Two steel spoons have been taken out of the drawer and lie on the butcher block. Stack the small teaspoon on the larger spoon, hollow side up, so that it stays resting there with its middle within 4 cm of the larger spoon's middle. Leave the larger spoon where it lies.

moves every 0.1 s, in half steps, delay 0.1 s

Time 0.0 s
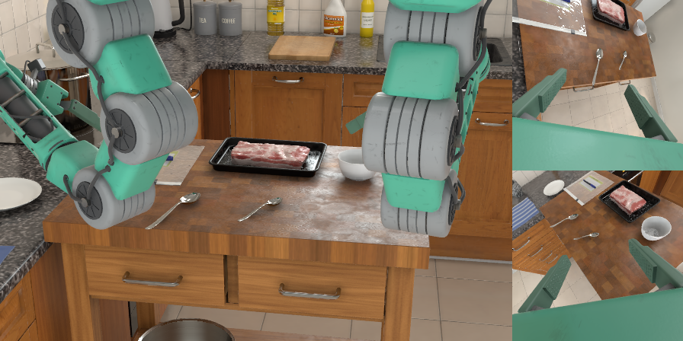C522 R557623628438561548560498580104e564615514 L418627622558566548580466450104e448621536

hold
L505500502497498499500
L515502504494492496500
L527506508486486493500
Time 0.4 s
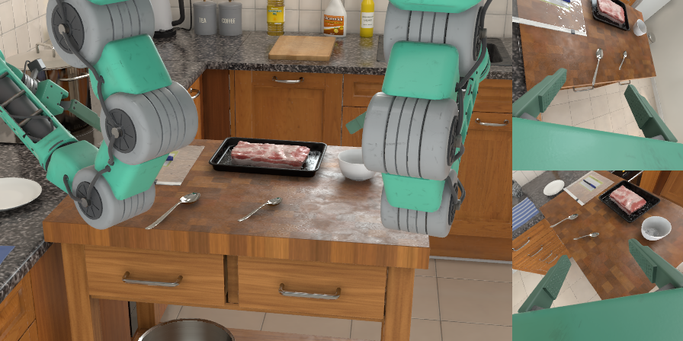C522 R557623628438561548560498580104e564615514 L419627622558566548580466451104e448621536

L536510508480480489497
L544512511477476488500
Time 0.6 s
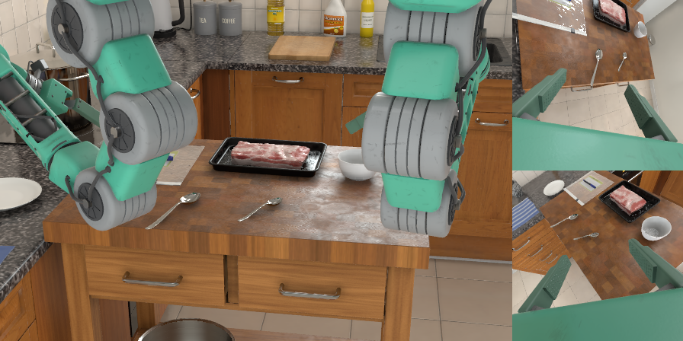C522 R557623628438561548560498580104e564615514 L421627623557567548581462455104e450621535

L552514514477472486496
L557514515474470485500
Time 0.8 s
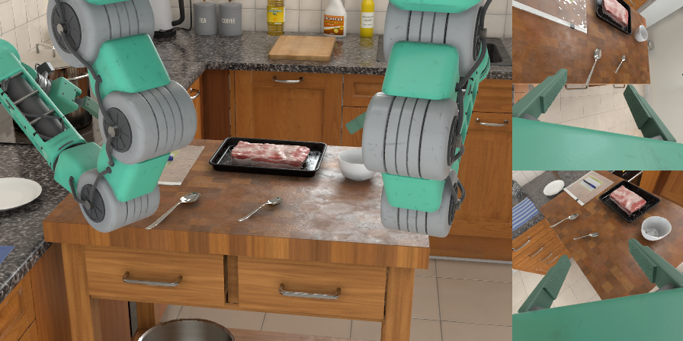C522 R557623628438561548560498580104e564615514 L425628624556568547583456465101e451622533

L557514516474470485496
L557514516474470485500
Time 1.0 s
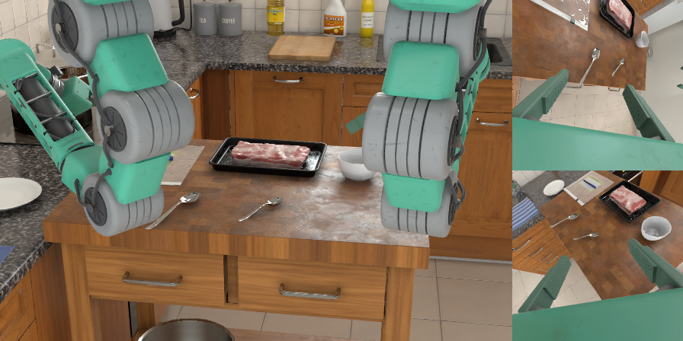C522 R557623628438561548560498580104e564615514 L430630626555569547583450477097e453622531

L559516516474470485497
L559516516474468485500
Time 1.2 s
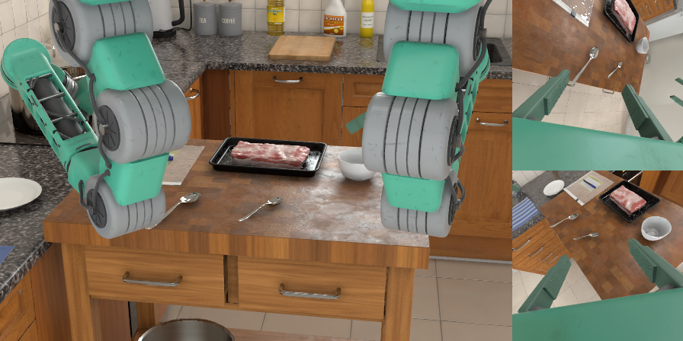C522 R557623628438561548560498580104e564615514 L436631627554571546582444490093e454622528

L559518516477468486496
L559518516477468486500
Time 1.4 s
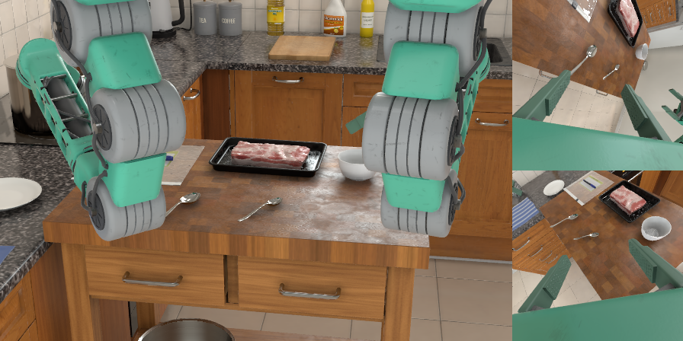C522 R557623628438561548560498580104e564615514 L441633629553572545580440503090e455622526

L558518514477468486496
L559518516476468484500
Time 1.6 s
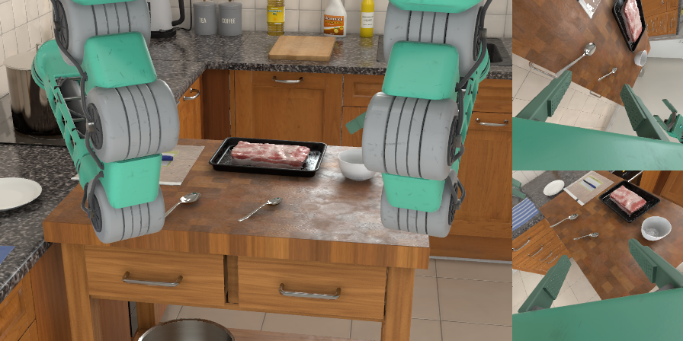C522 R557623628438561548560498580104e564615514 L447635630551574545576437516086e455622524

L559520516477468486496
L559520516477468486500
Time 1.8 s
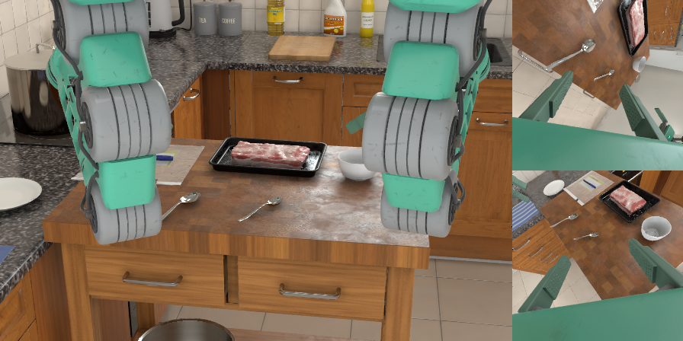C522 R557623628438561548560498580104e564615514 L452636632550575544571436530082e454622522

L559520516477468486496
L557520516477466486500
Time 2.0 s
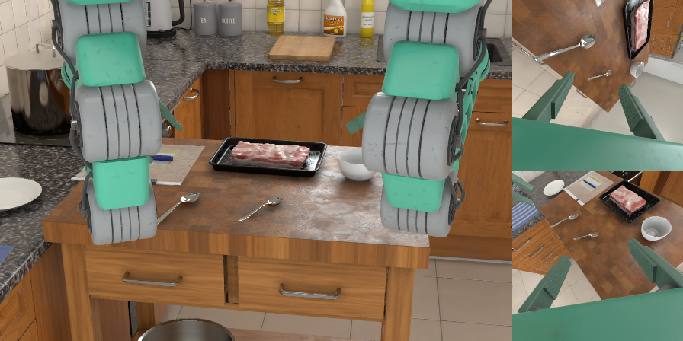C522 R557623628438561548560498580104e564615514 L458638633548576543564436542078e453622521

L555522515477466488496
L555522515477466488500
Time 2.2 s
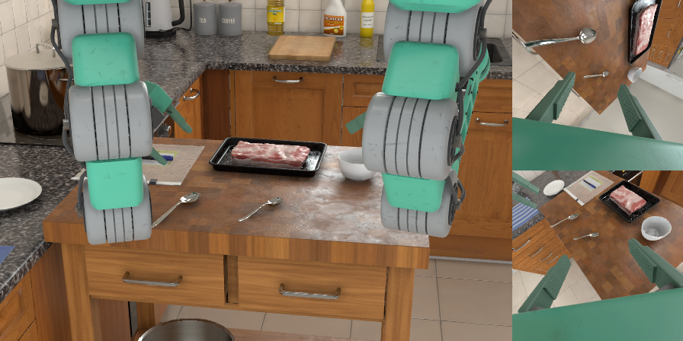C522 R557623628438561548560498580104e564615514 L464640635547577542556437553074e452622520

L554522514477466488496
L555522515478466485500
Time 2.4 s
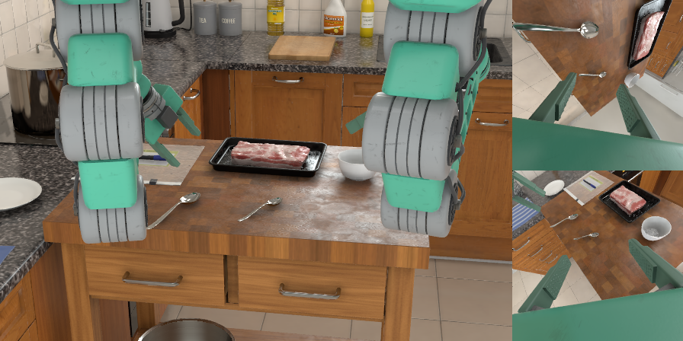C522 R557623628438561548560498580104e564615514 L469643636545579542547439564070e451622520

L554524514479466487496
L551526513479466487500
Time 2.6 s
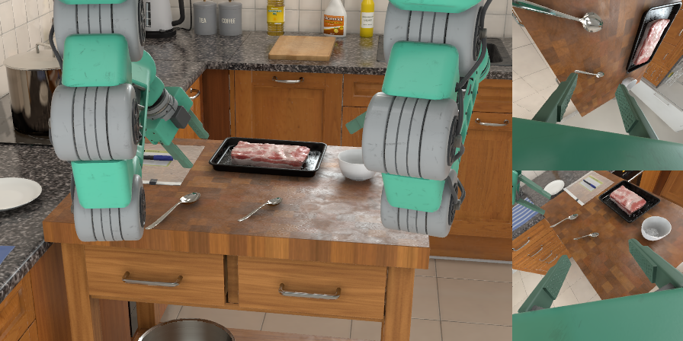C522 R557623628438561549560498580104e564615514 L474645638544580541536443573066e450622521

L549524513479464487496
L547524512479464487500
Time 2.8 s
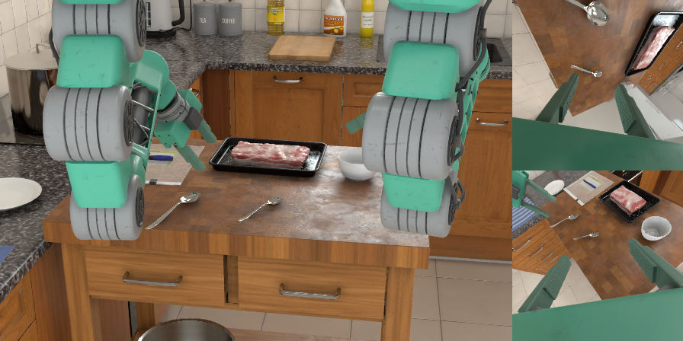C522 R557623628438561549560498580104e564615514 L479647639543581540526447581062e449622523

L547524512480464489496
L545524513480464489500
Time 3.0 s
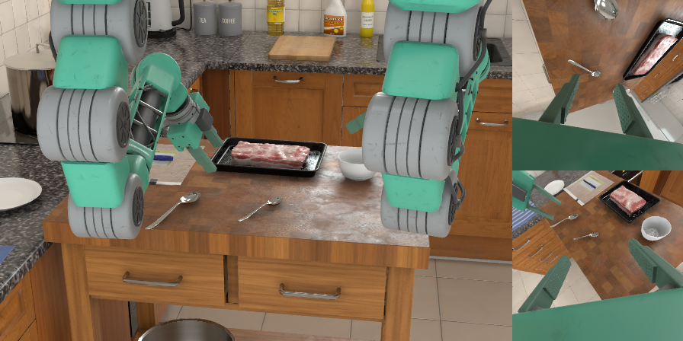C522 R557623628438561549560498580104e564615514 L483649640542582539513452587058e448622524

L542526512480464489496
L540528511479464487500
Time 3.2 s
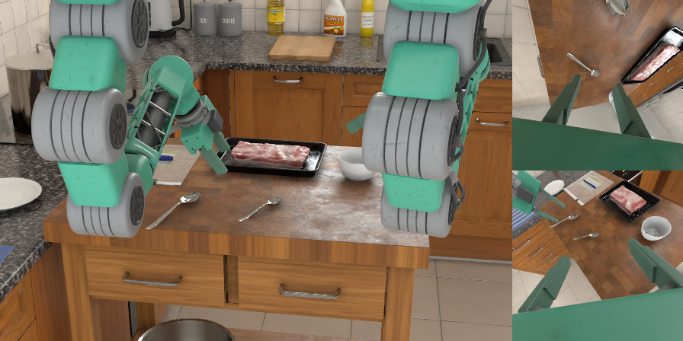C522 R557623628438561549560498580104e564615514 L488652641540583539502457590054e447622526

L539528509480464489500
L536526508482462488500
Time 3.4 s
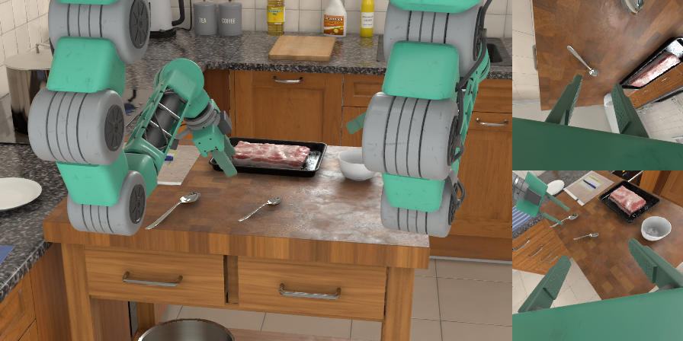C522 R557623628438561549560498580104e564615514 L492655642539584537489464593050e448622529

L534528507483462490500
L529528507482462488500
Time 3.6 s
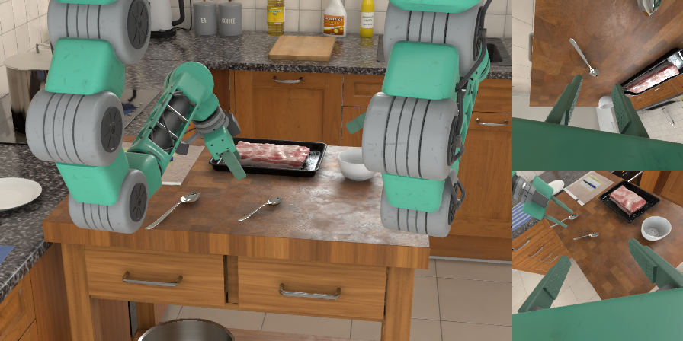C522 R557623628438561549560498580104e564615514 L495657643537585537477470593050e448622531

L527528508482462488500
L525528507483462490500
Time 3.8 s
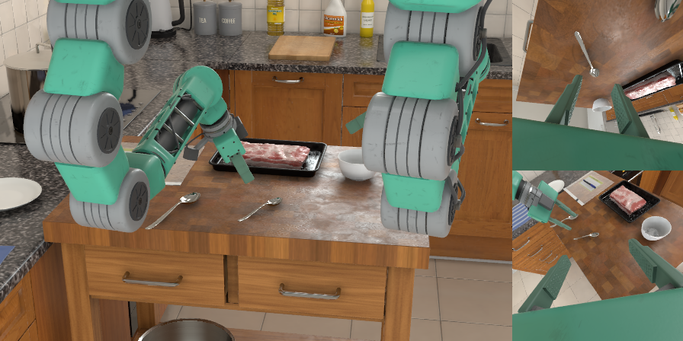C522 R557623628438561549560498580104e564615514 L498660644536586536464477590050e448622532

L522530506483462490500
L519530505483462490500
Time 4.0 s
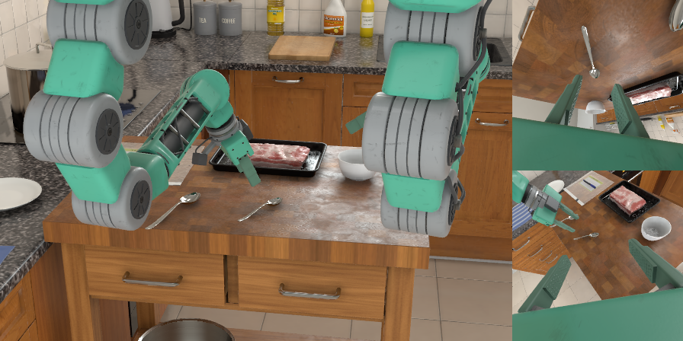C522 R557623628438561549560498580104e564615514 L501662645534587535452484586050e449622534

L515530504483462490500
L512530503485466491500
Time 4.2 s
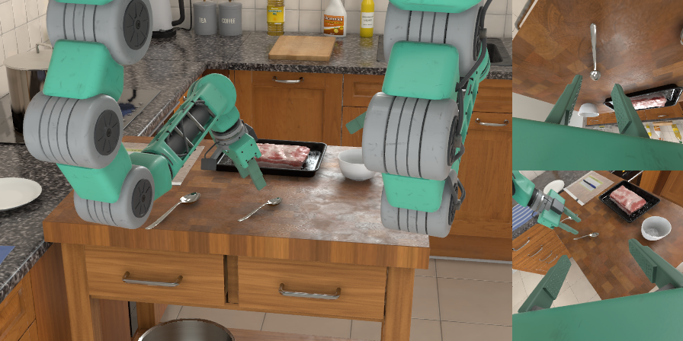C522 R557623628438561549560498580104e564615514 L503666645533588534441490580050e449622536

L510530502489474494500
L505530502492484497500
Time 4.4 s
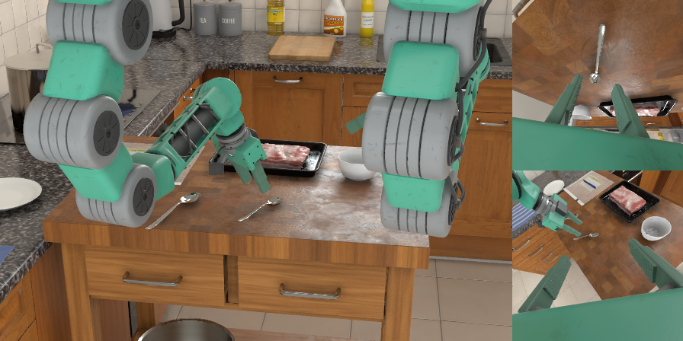C522 R557623628438561549560498580104e564615514 L504668645531589533432497573050e450622537

L504530500
L502528499
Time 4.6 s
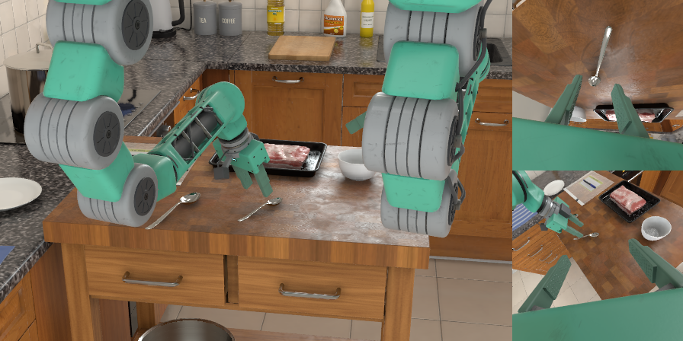C522 R557623628438561549560498580104e564615514 L505671646530590533427499569050e450622538

L502518499
L500508500
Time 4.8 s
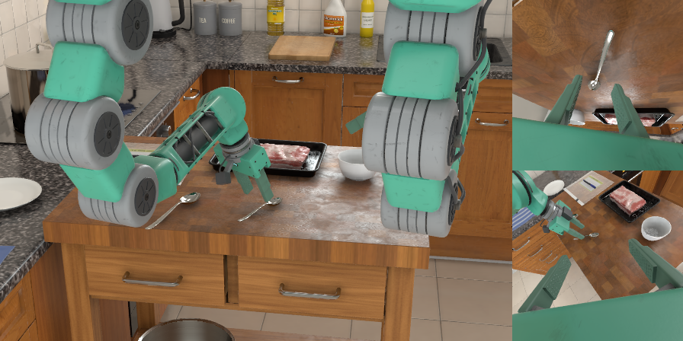C522 R557623628438561549560498580104e564615514 L505674645530590532427500568050e450623538

hold
hold
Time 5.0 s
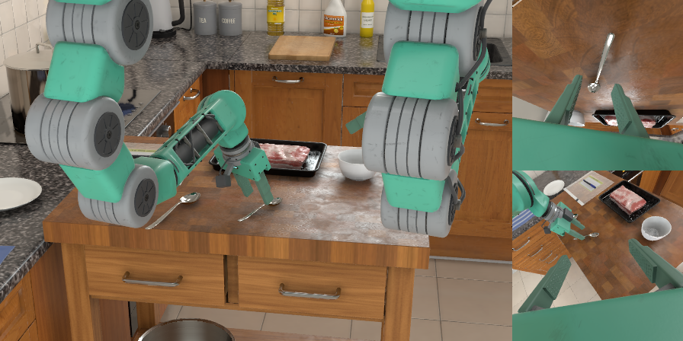C522 R557623628438561548560498580104e564615514 L505675645530590532427500568050e450623538

L500514500500498500466
L503526501
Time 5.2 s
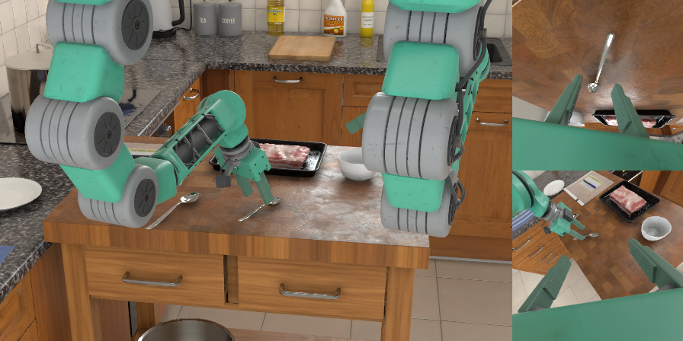C522 R557623628438561548560498580104e564615514 L505675646530590532427500568050e450623538

L502534499
L502530499
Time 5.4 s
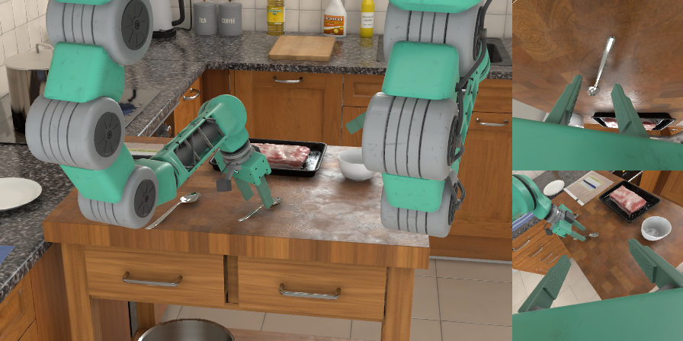C522 R557623628438561548560498580104e564615514 L505678646530590532426500567050e450623538

L500524500
L500520500
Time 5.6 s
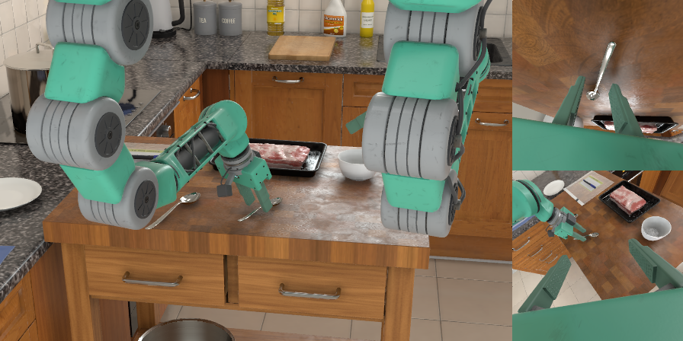C522 R557623628438561549560498580104e564615514 L505681646530590532426500567037e450623538

L500512500
L500508500
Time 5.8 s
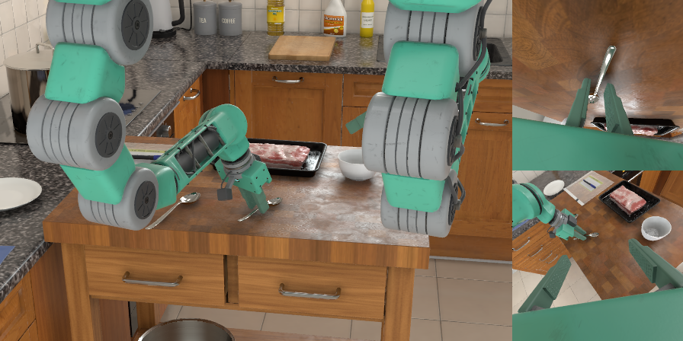C522 R557623628438561549560498580104e564615514 L505683646530590532426500567019e450624538

hold
hold
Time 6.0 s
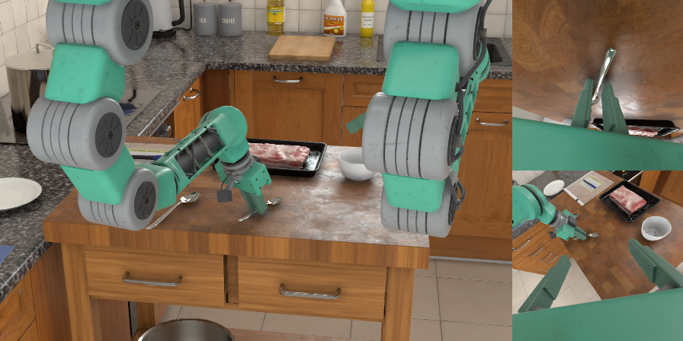C522 R557623628438561548560498580104e564615514 L505683646530590532426500567016e450624538

hold
L500500500500500500484
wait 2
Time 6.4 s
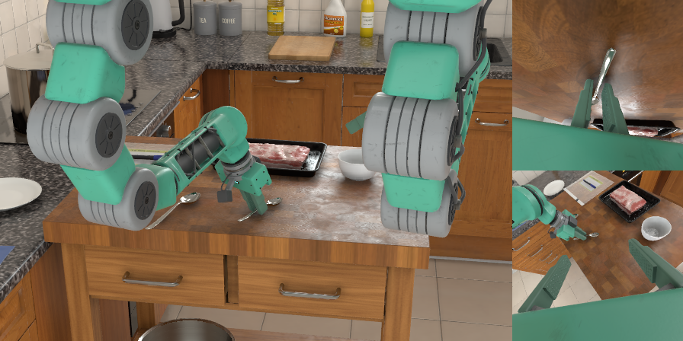C522 R557623628438561548560498580104e564615514 L505683646530590533426500567016e450624538

hold
hold
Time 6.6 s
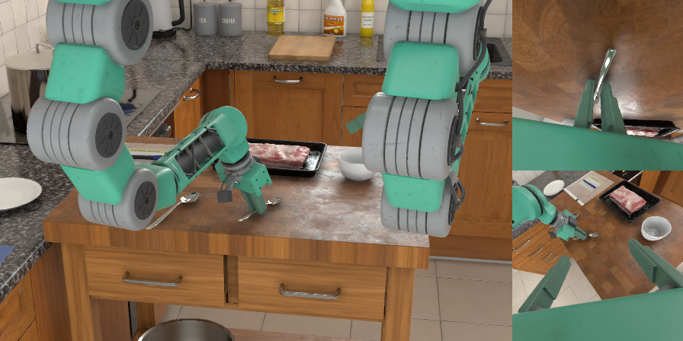C522 R557623628438561548560498580104e564615514 L505683646530590533426500567009e450624538

hold
hold
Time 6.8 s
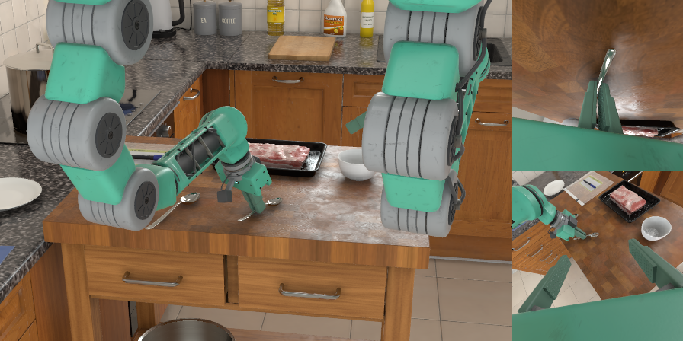C522 R557623628438561548560498580104e564615514 L505683646530590532426500567006e450624538

hold
hold
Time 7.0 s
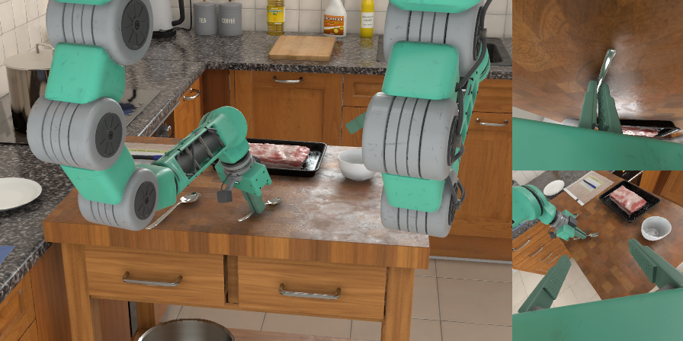C522 R557623628438561548560498580104e564615514 L505683646530590532426500567005e450624538

hold
L498488501
L496474500
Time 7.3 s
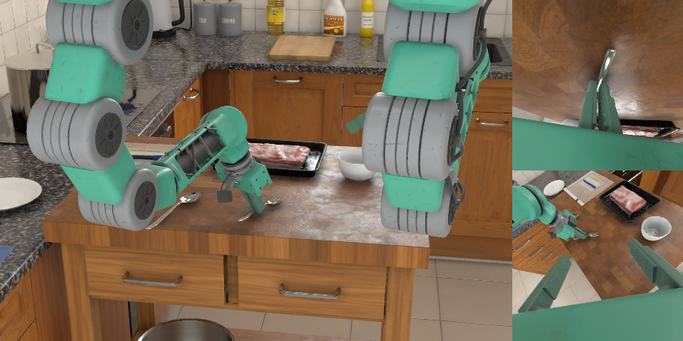C522 R557623628438561548560498580104e564615514 L505683646530590532426500567005e450624538

L483452496500496500500
L466442493498492501500
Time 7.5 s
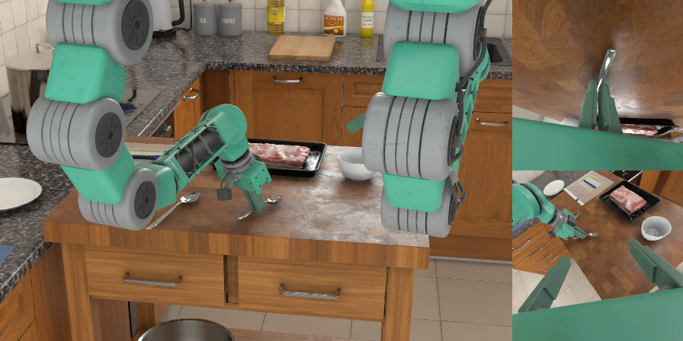C522 R557623628438561548560498580104e564615514 L505681646530590533426500567005e450624538

L439434490497488503500
L415436485497486503500
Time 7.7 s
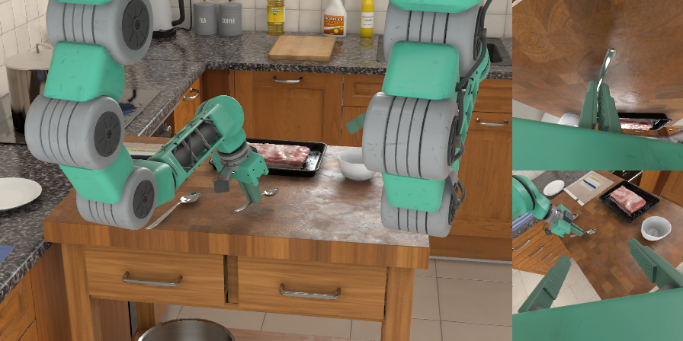C522 R557623628438561548560498580104e564615514 L502676645529590533425500566005e449623536

L395448480497484503500
L390468478496484502500
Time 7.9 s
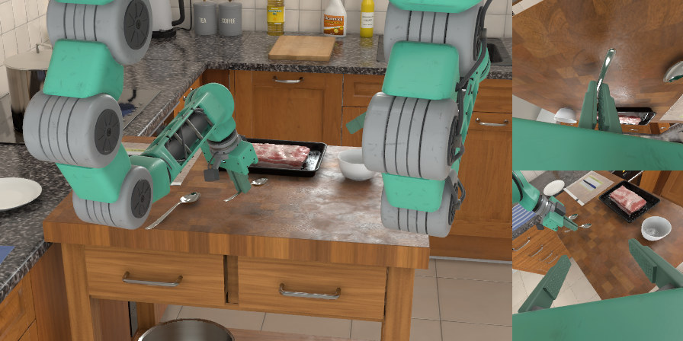C522 R557623628438561548560498580104e564615514 L495669644527590534422500562005e448621533

L397490479493484505500
L414508483492484506500
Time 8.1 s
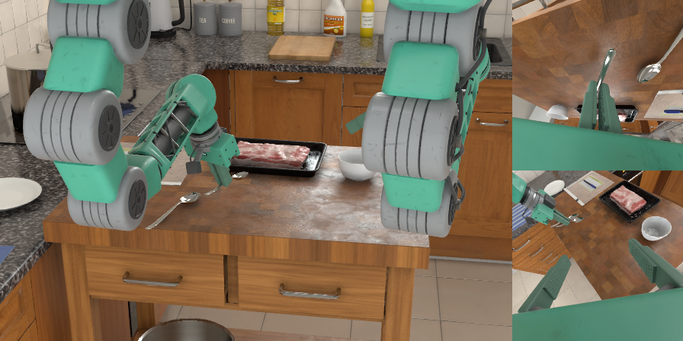C522 R557623628437561548560498580104e564615514 L484666642524591534419500558005e447620529

L443524490493488505500
L469530494495492504500
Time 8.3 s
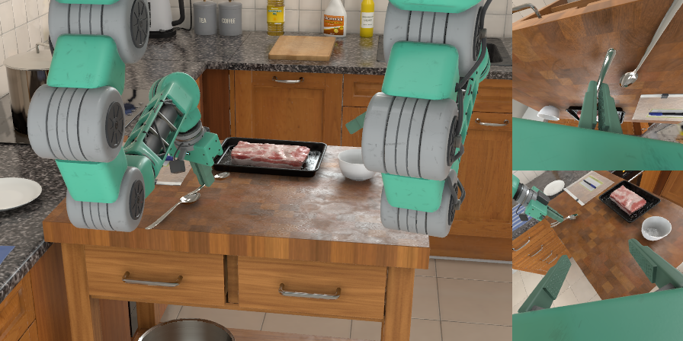C522 R557623628438561548560498580104e564615514 L476666640521592533416500554005e448620527

L490530498
L497522499
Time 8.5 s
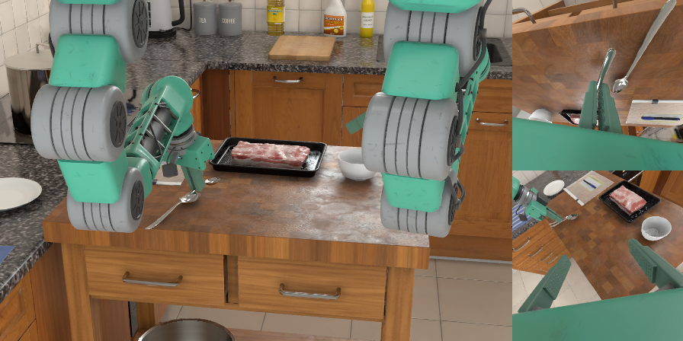C522 R557623628438561548560498580104e564615514 L472669639519593532414500552005e448620526

L500516500
L500508500
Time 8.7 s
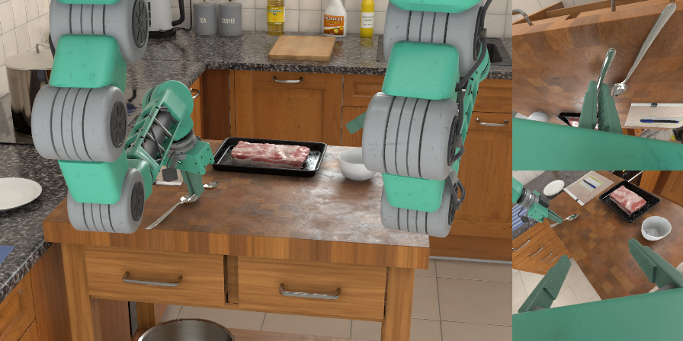C522 R557623628438561548560498580104e564615514 L472671639518593532414500551005e448620526

hold
hold
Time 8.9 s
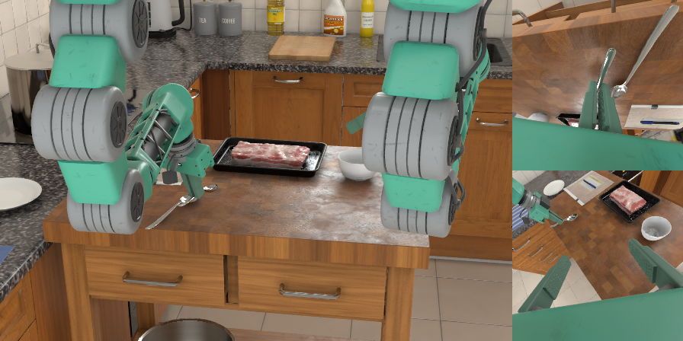C522 R557623628438561548560498580104e564615514 L472672639518593532414500551005e448620526

L490500507
L480502513
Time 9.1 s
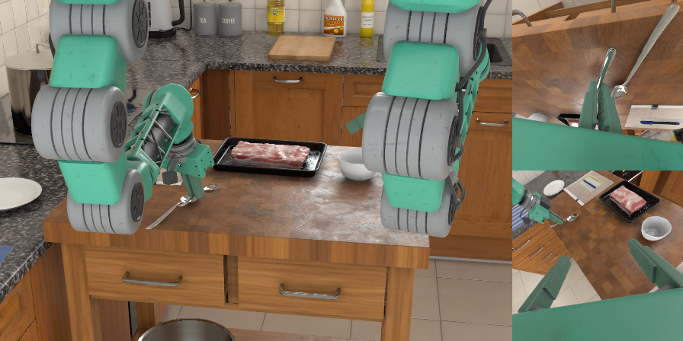C522 R557623628438561548560498580104e564615514 L472672639518593532414500551005e448620526

L466502522
L459504527500498500500
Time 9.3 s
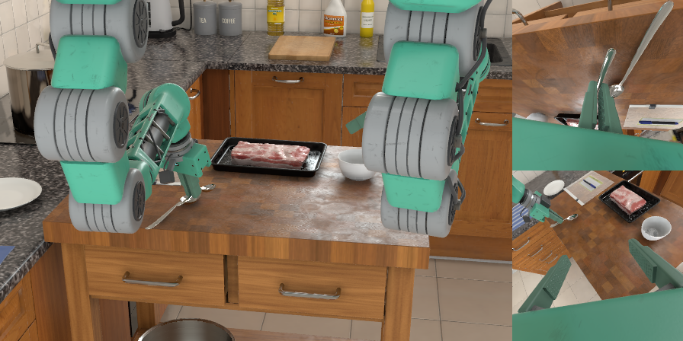C522 R557623628438561549560498580104e564615514 L469672641518593532414500551005e448621527

L454510529
L454516529500498500500
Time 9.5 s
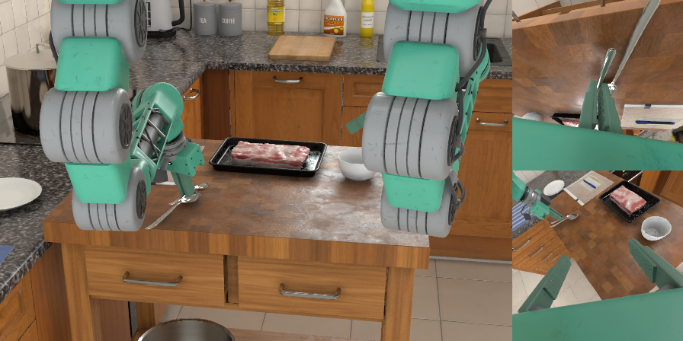C522 R557623628438561549560498580104e564615514 L465673643518593532414500551005e449621528

L466522522500498500500
L480526513
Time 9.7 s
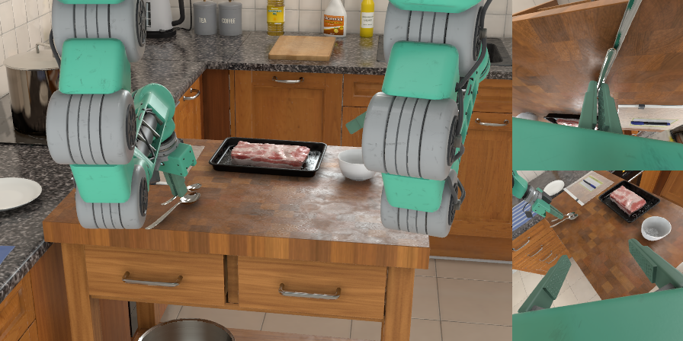C522 R557623628438561549560498580104e564615514 L461674646518593532414500550005e449621531

L492526506
L498522501
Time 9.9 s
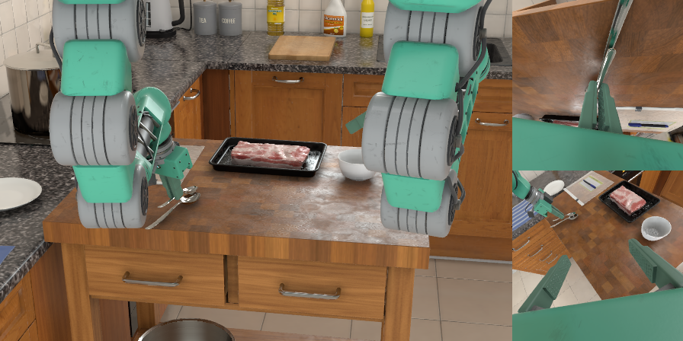C522 R557623628438561549560498580104e564615514 L459677647518593532413500550005e449622532

L500514500
L500512500
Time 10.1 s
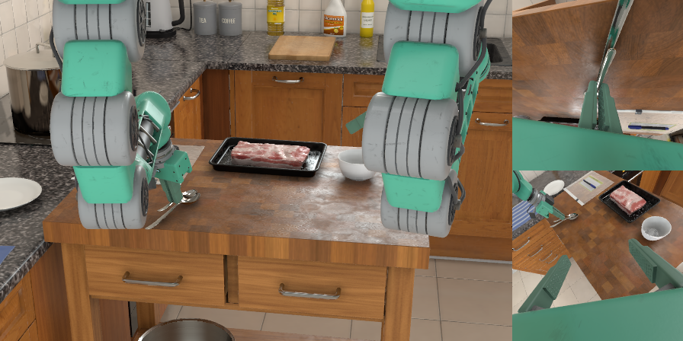C522 R557623628438561549560498580104e564615514 L459679647518593532413500550005e449622533

L500508500
L500504500
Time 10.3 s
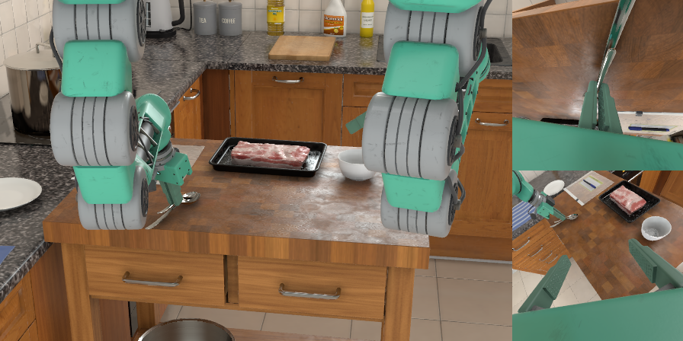C522 R557623628438561548560498580104e564615514 L459680647518593532413500550005e449622532

hold
hold
L500502500
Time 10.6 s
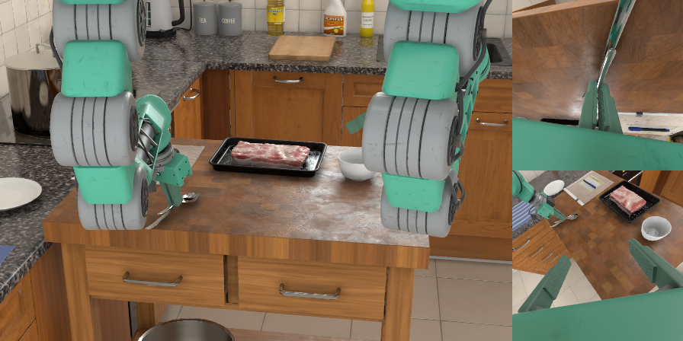C522 R557623628438561548560498580104e564615514 L459680647518593532413500550005e449622532

hold
hold
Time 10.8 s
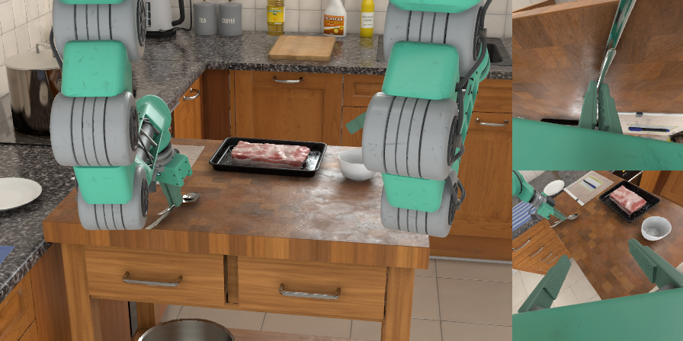C522 R557623628438561548560498580104e564615514 L459681647518593532413500550005e449622532

hold
L499500498500500500510
L499500498500500500503
hold
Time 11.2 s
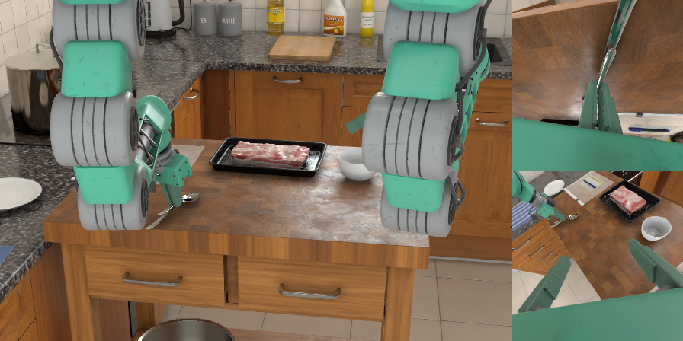C522 R557623628438561548560498580104e564615514 L459681647518593532413500550005e449622532

hold
hold
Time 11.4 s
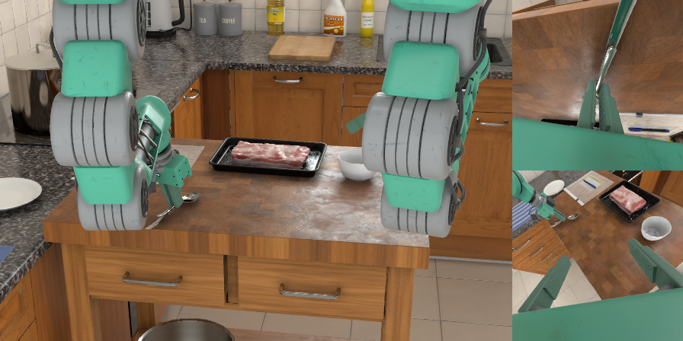C522 R557623628438561548560498580104e564615514 L459681647518593532413500550011e449622532

hold
L500500500500500500509
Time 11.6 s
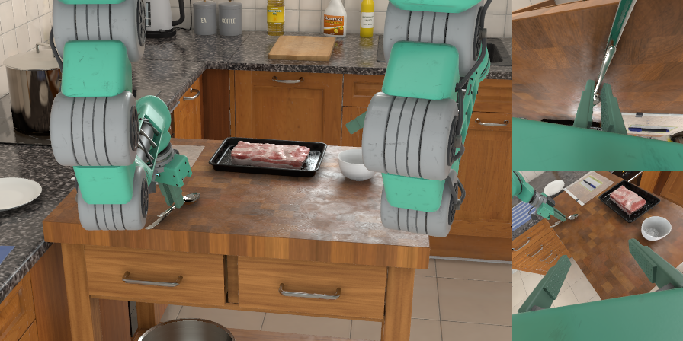C522 R557623628438561548560498580104e564615514 L459681647518593532413500550009e449622532

hold
hold
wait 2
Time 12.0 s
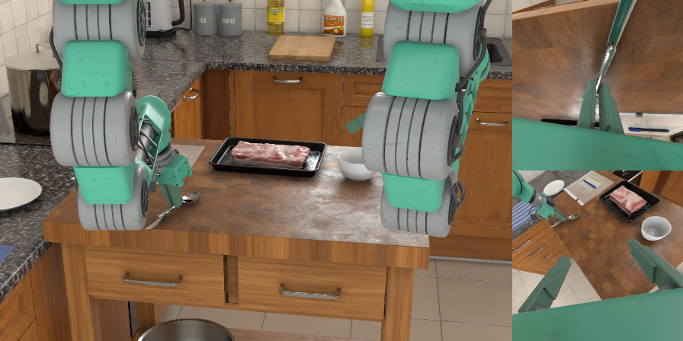C522 R557623628438561548560498580104e564615514 L459681647518593532413500550008e449622532

hold
L500498500
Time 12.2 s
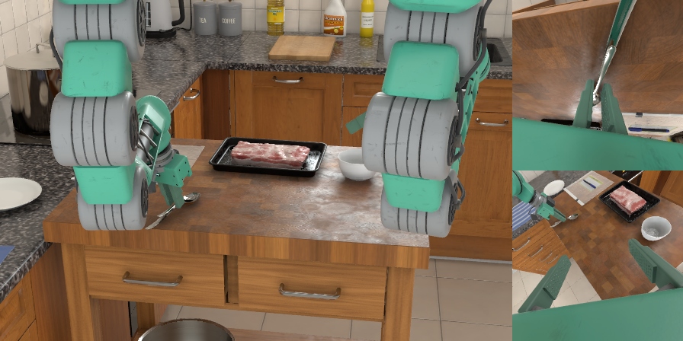C522 R557623628438561548560498580104e564615514 L459681647518593532413500550018e449622532

L500490500
L500478500500500500532
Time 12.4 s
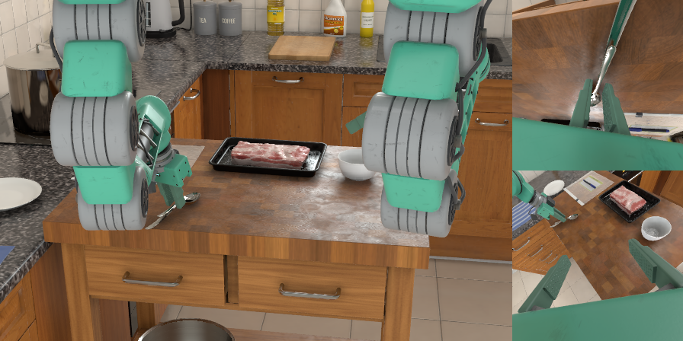C522 R557623628438561548560498580104e564615514 L459681647518593532413500550018e449622532

L499458498
L499440492500500500540
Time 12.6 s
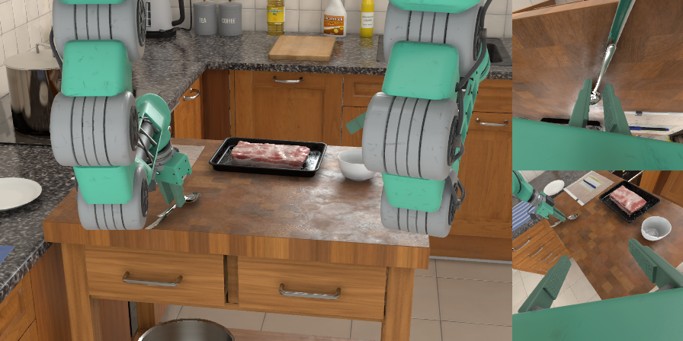C522 R557623628438561548560498580104e564615514 L459679647518593532413500550023e449622532

L499416477500500500540
L498402461500500500540
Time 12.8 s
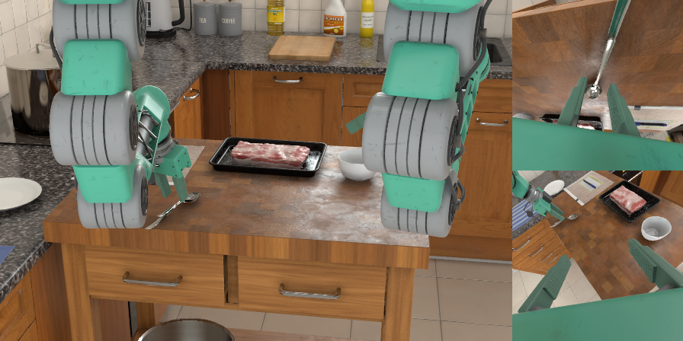C522 R557623628438561548560498580104e564615514 L459674646518593532413500550040e449621532

L496406451
L494428452
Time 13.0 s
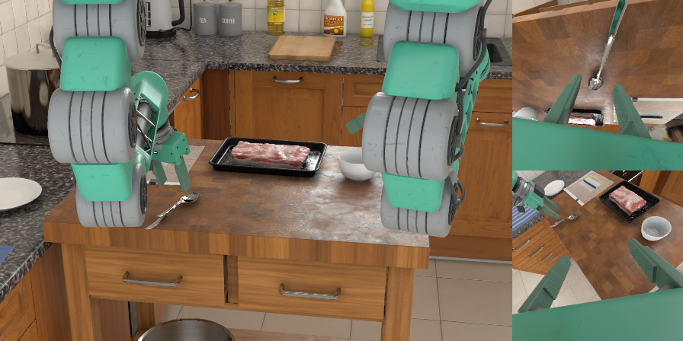C522 R557623628438561548560498580104e564615514 L459664643518593532413499550057e449619529

L496454460
L498472470
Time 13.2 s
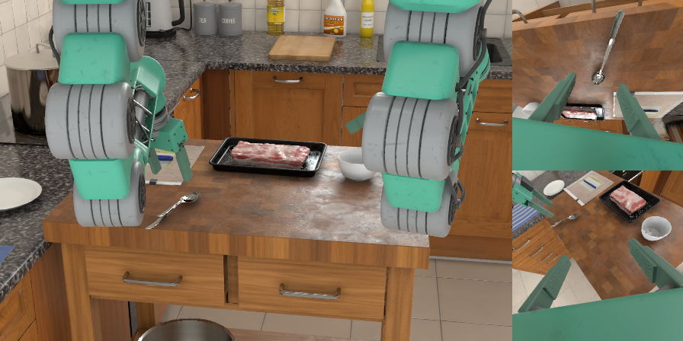C522 R557623628438561548560498580104e564615514 L459657638518593533413499550075e449618525

L499486483
hold
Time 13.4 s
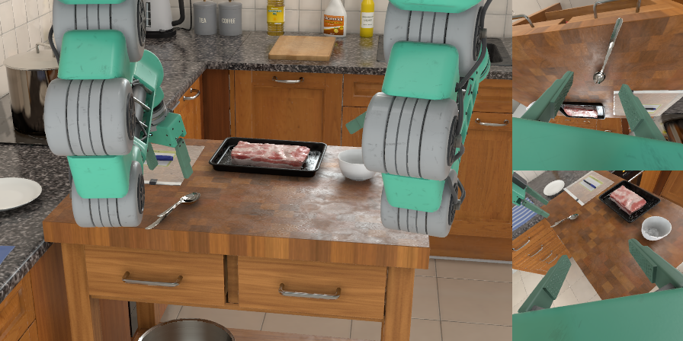C522 R557623628438561548560498580104e564615514 L458654635518593532413499550080e449617523

hold
hold
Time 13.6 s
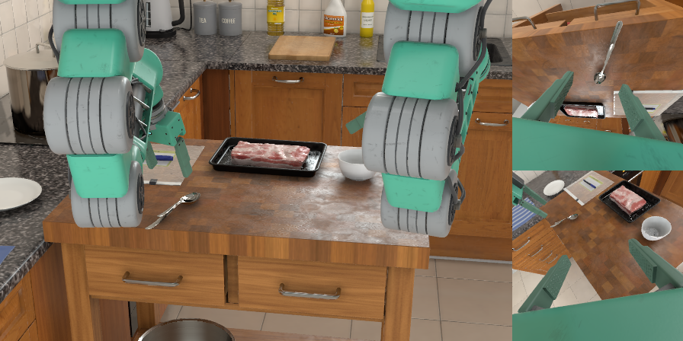C522 R557623628438561548560498580104e564615514 L458653634518593532413500550080e449616522

hold
hold
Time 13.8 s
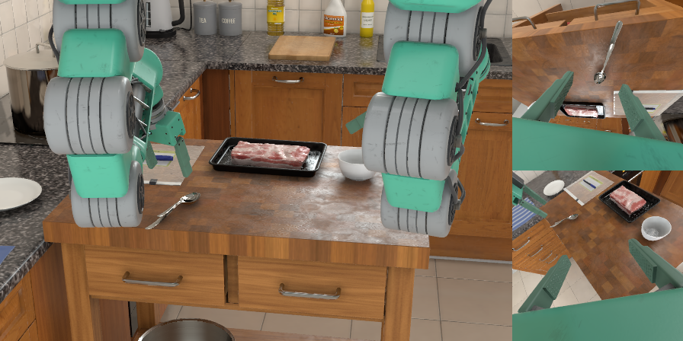C522 R557623628438561548560498580104e564615514 L458653634518593532413500550080e449616522

hold
hold
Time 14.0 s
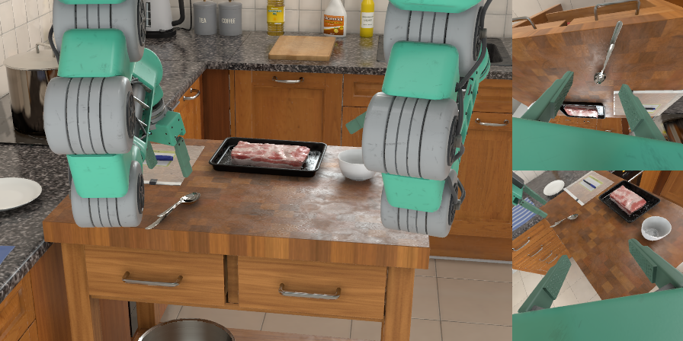C522 R557623628438561548560498580104e564615514 L458653634518593532413500550080e449616522

hold
hold
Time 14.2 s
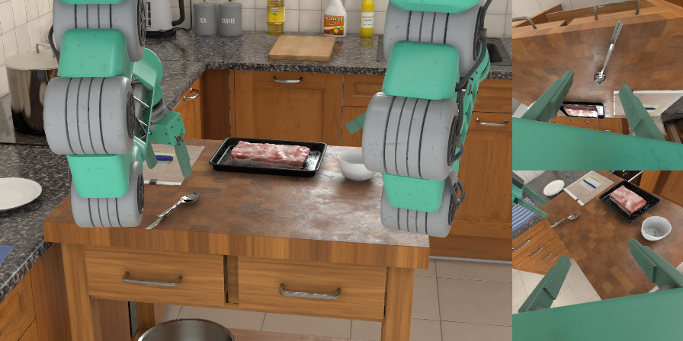C522 R557623628438561548560498580104e564615514 L458653634518593532413500550080e449616522

done
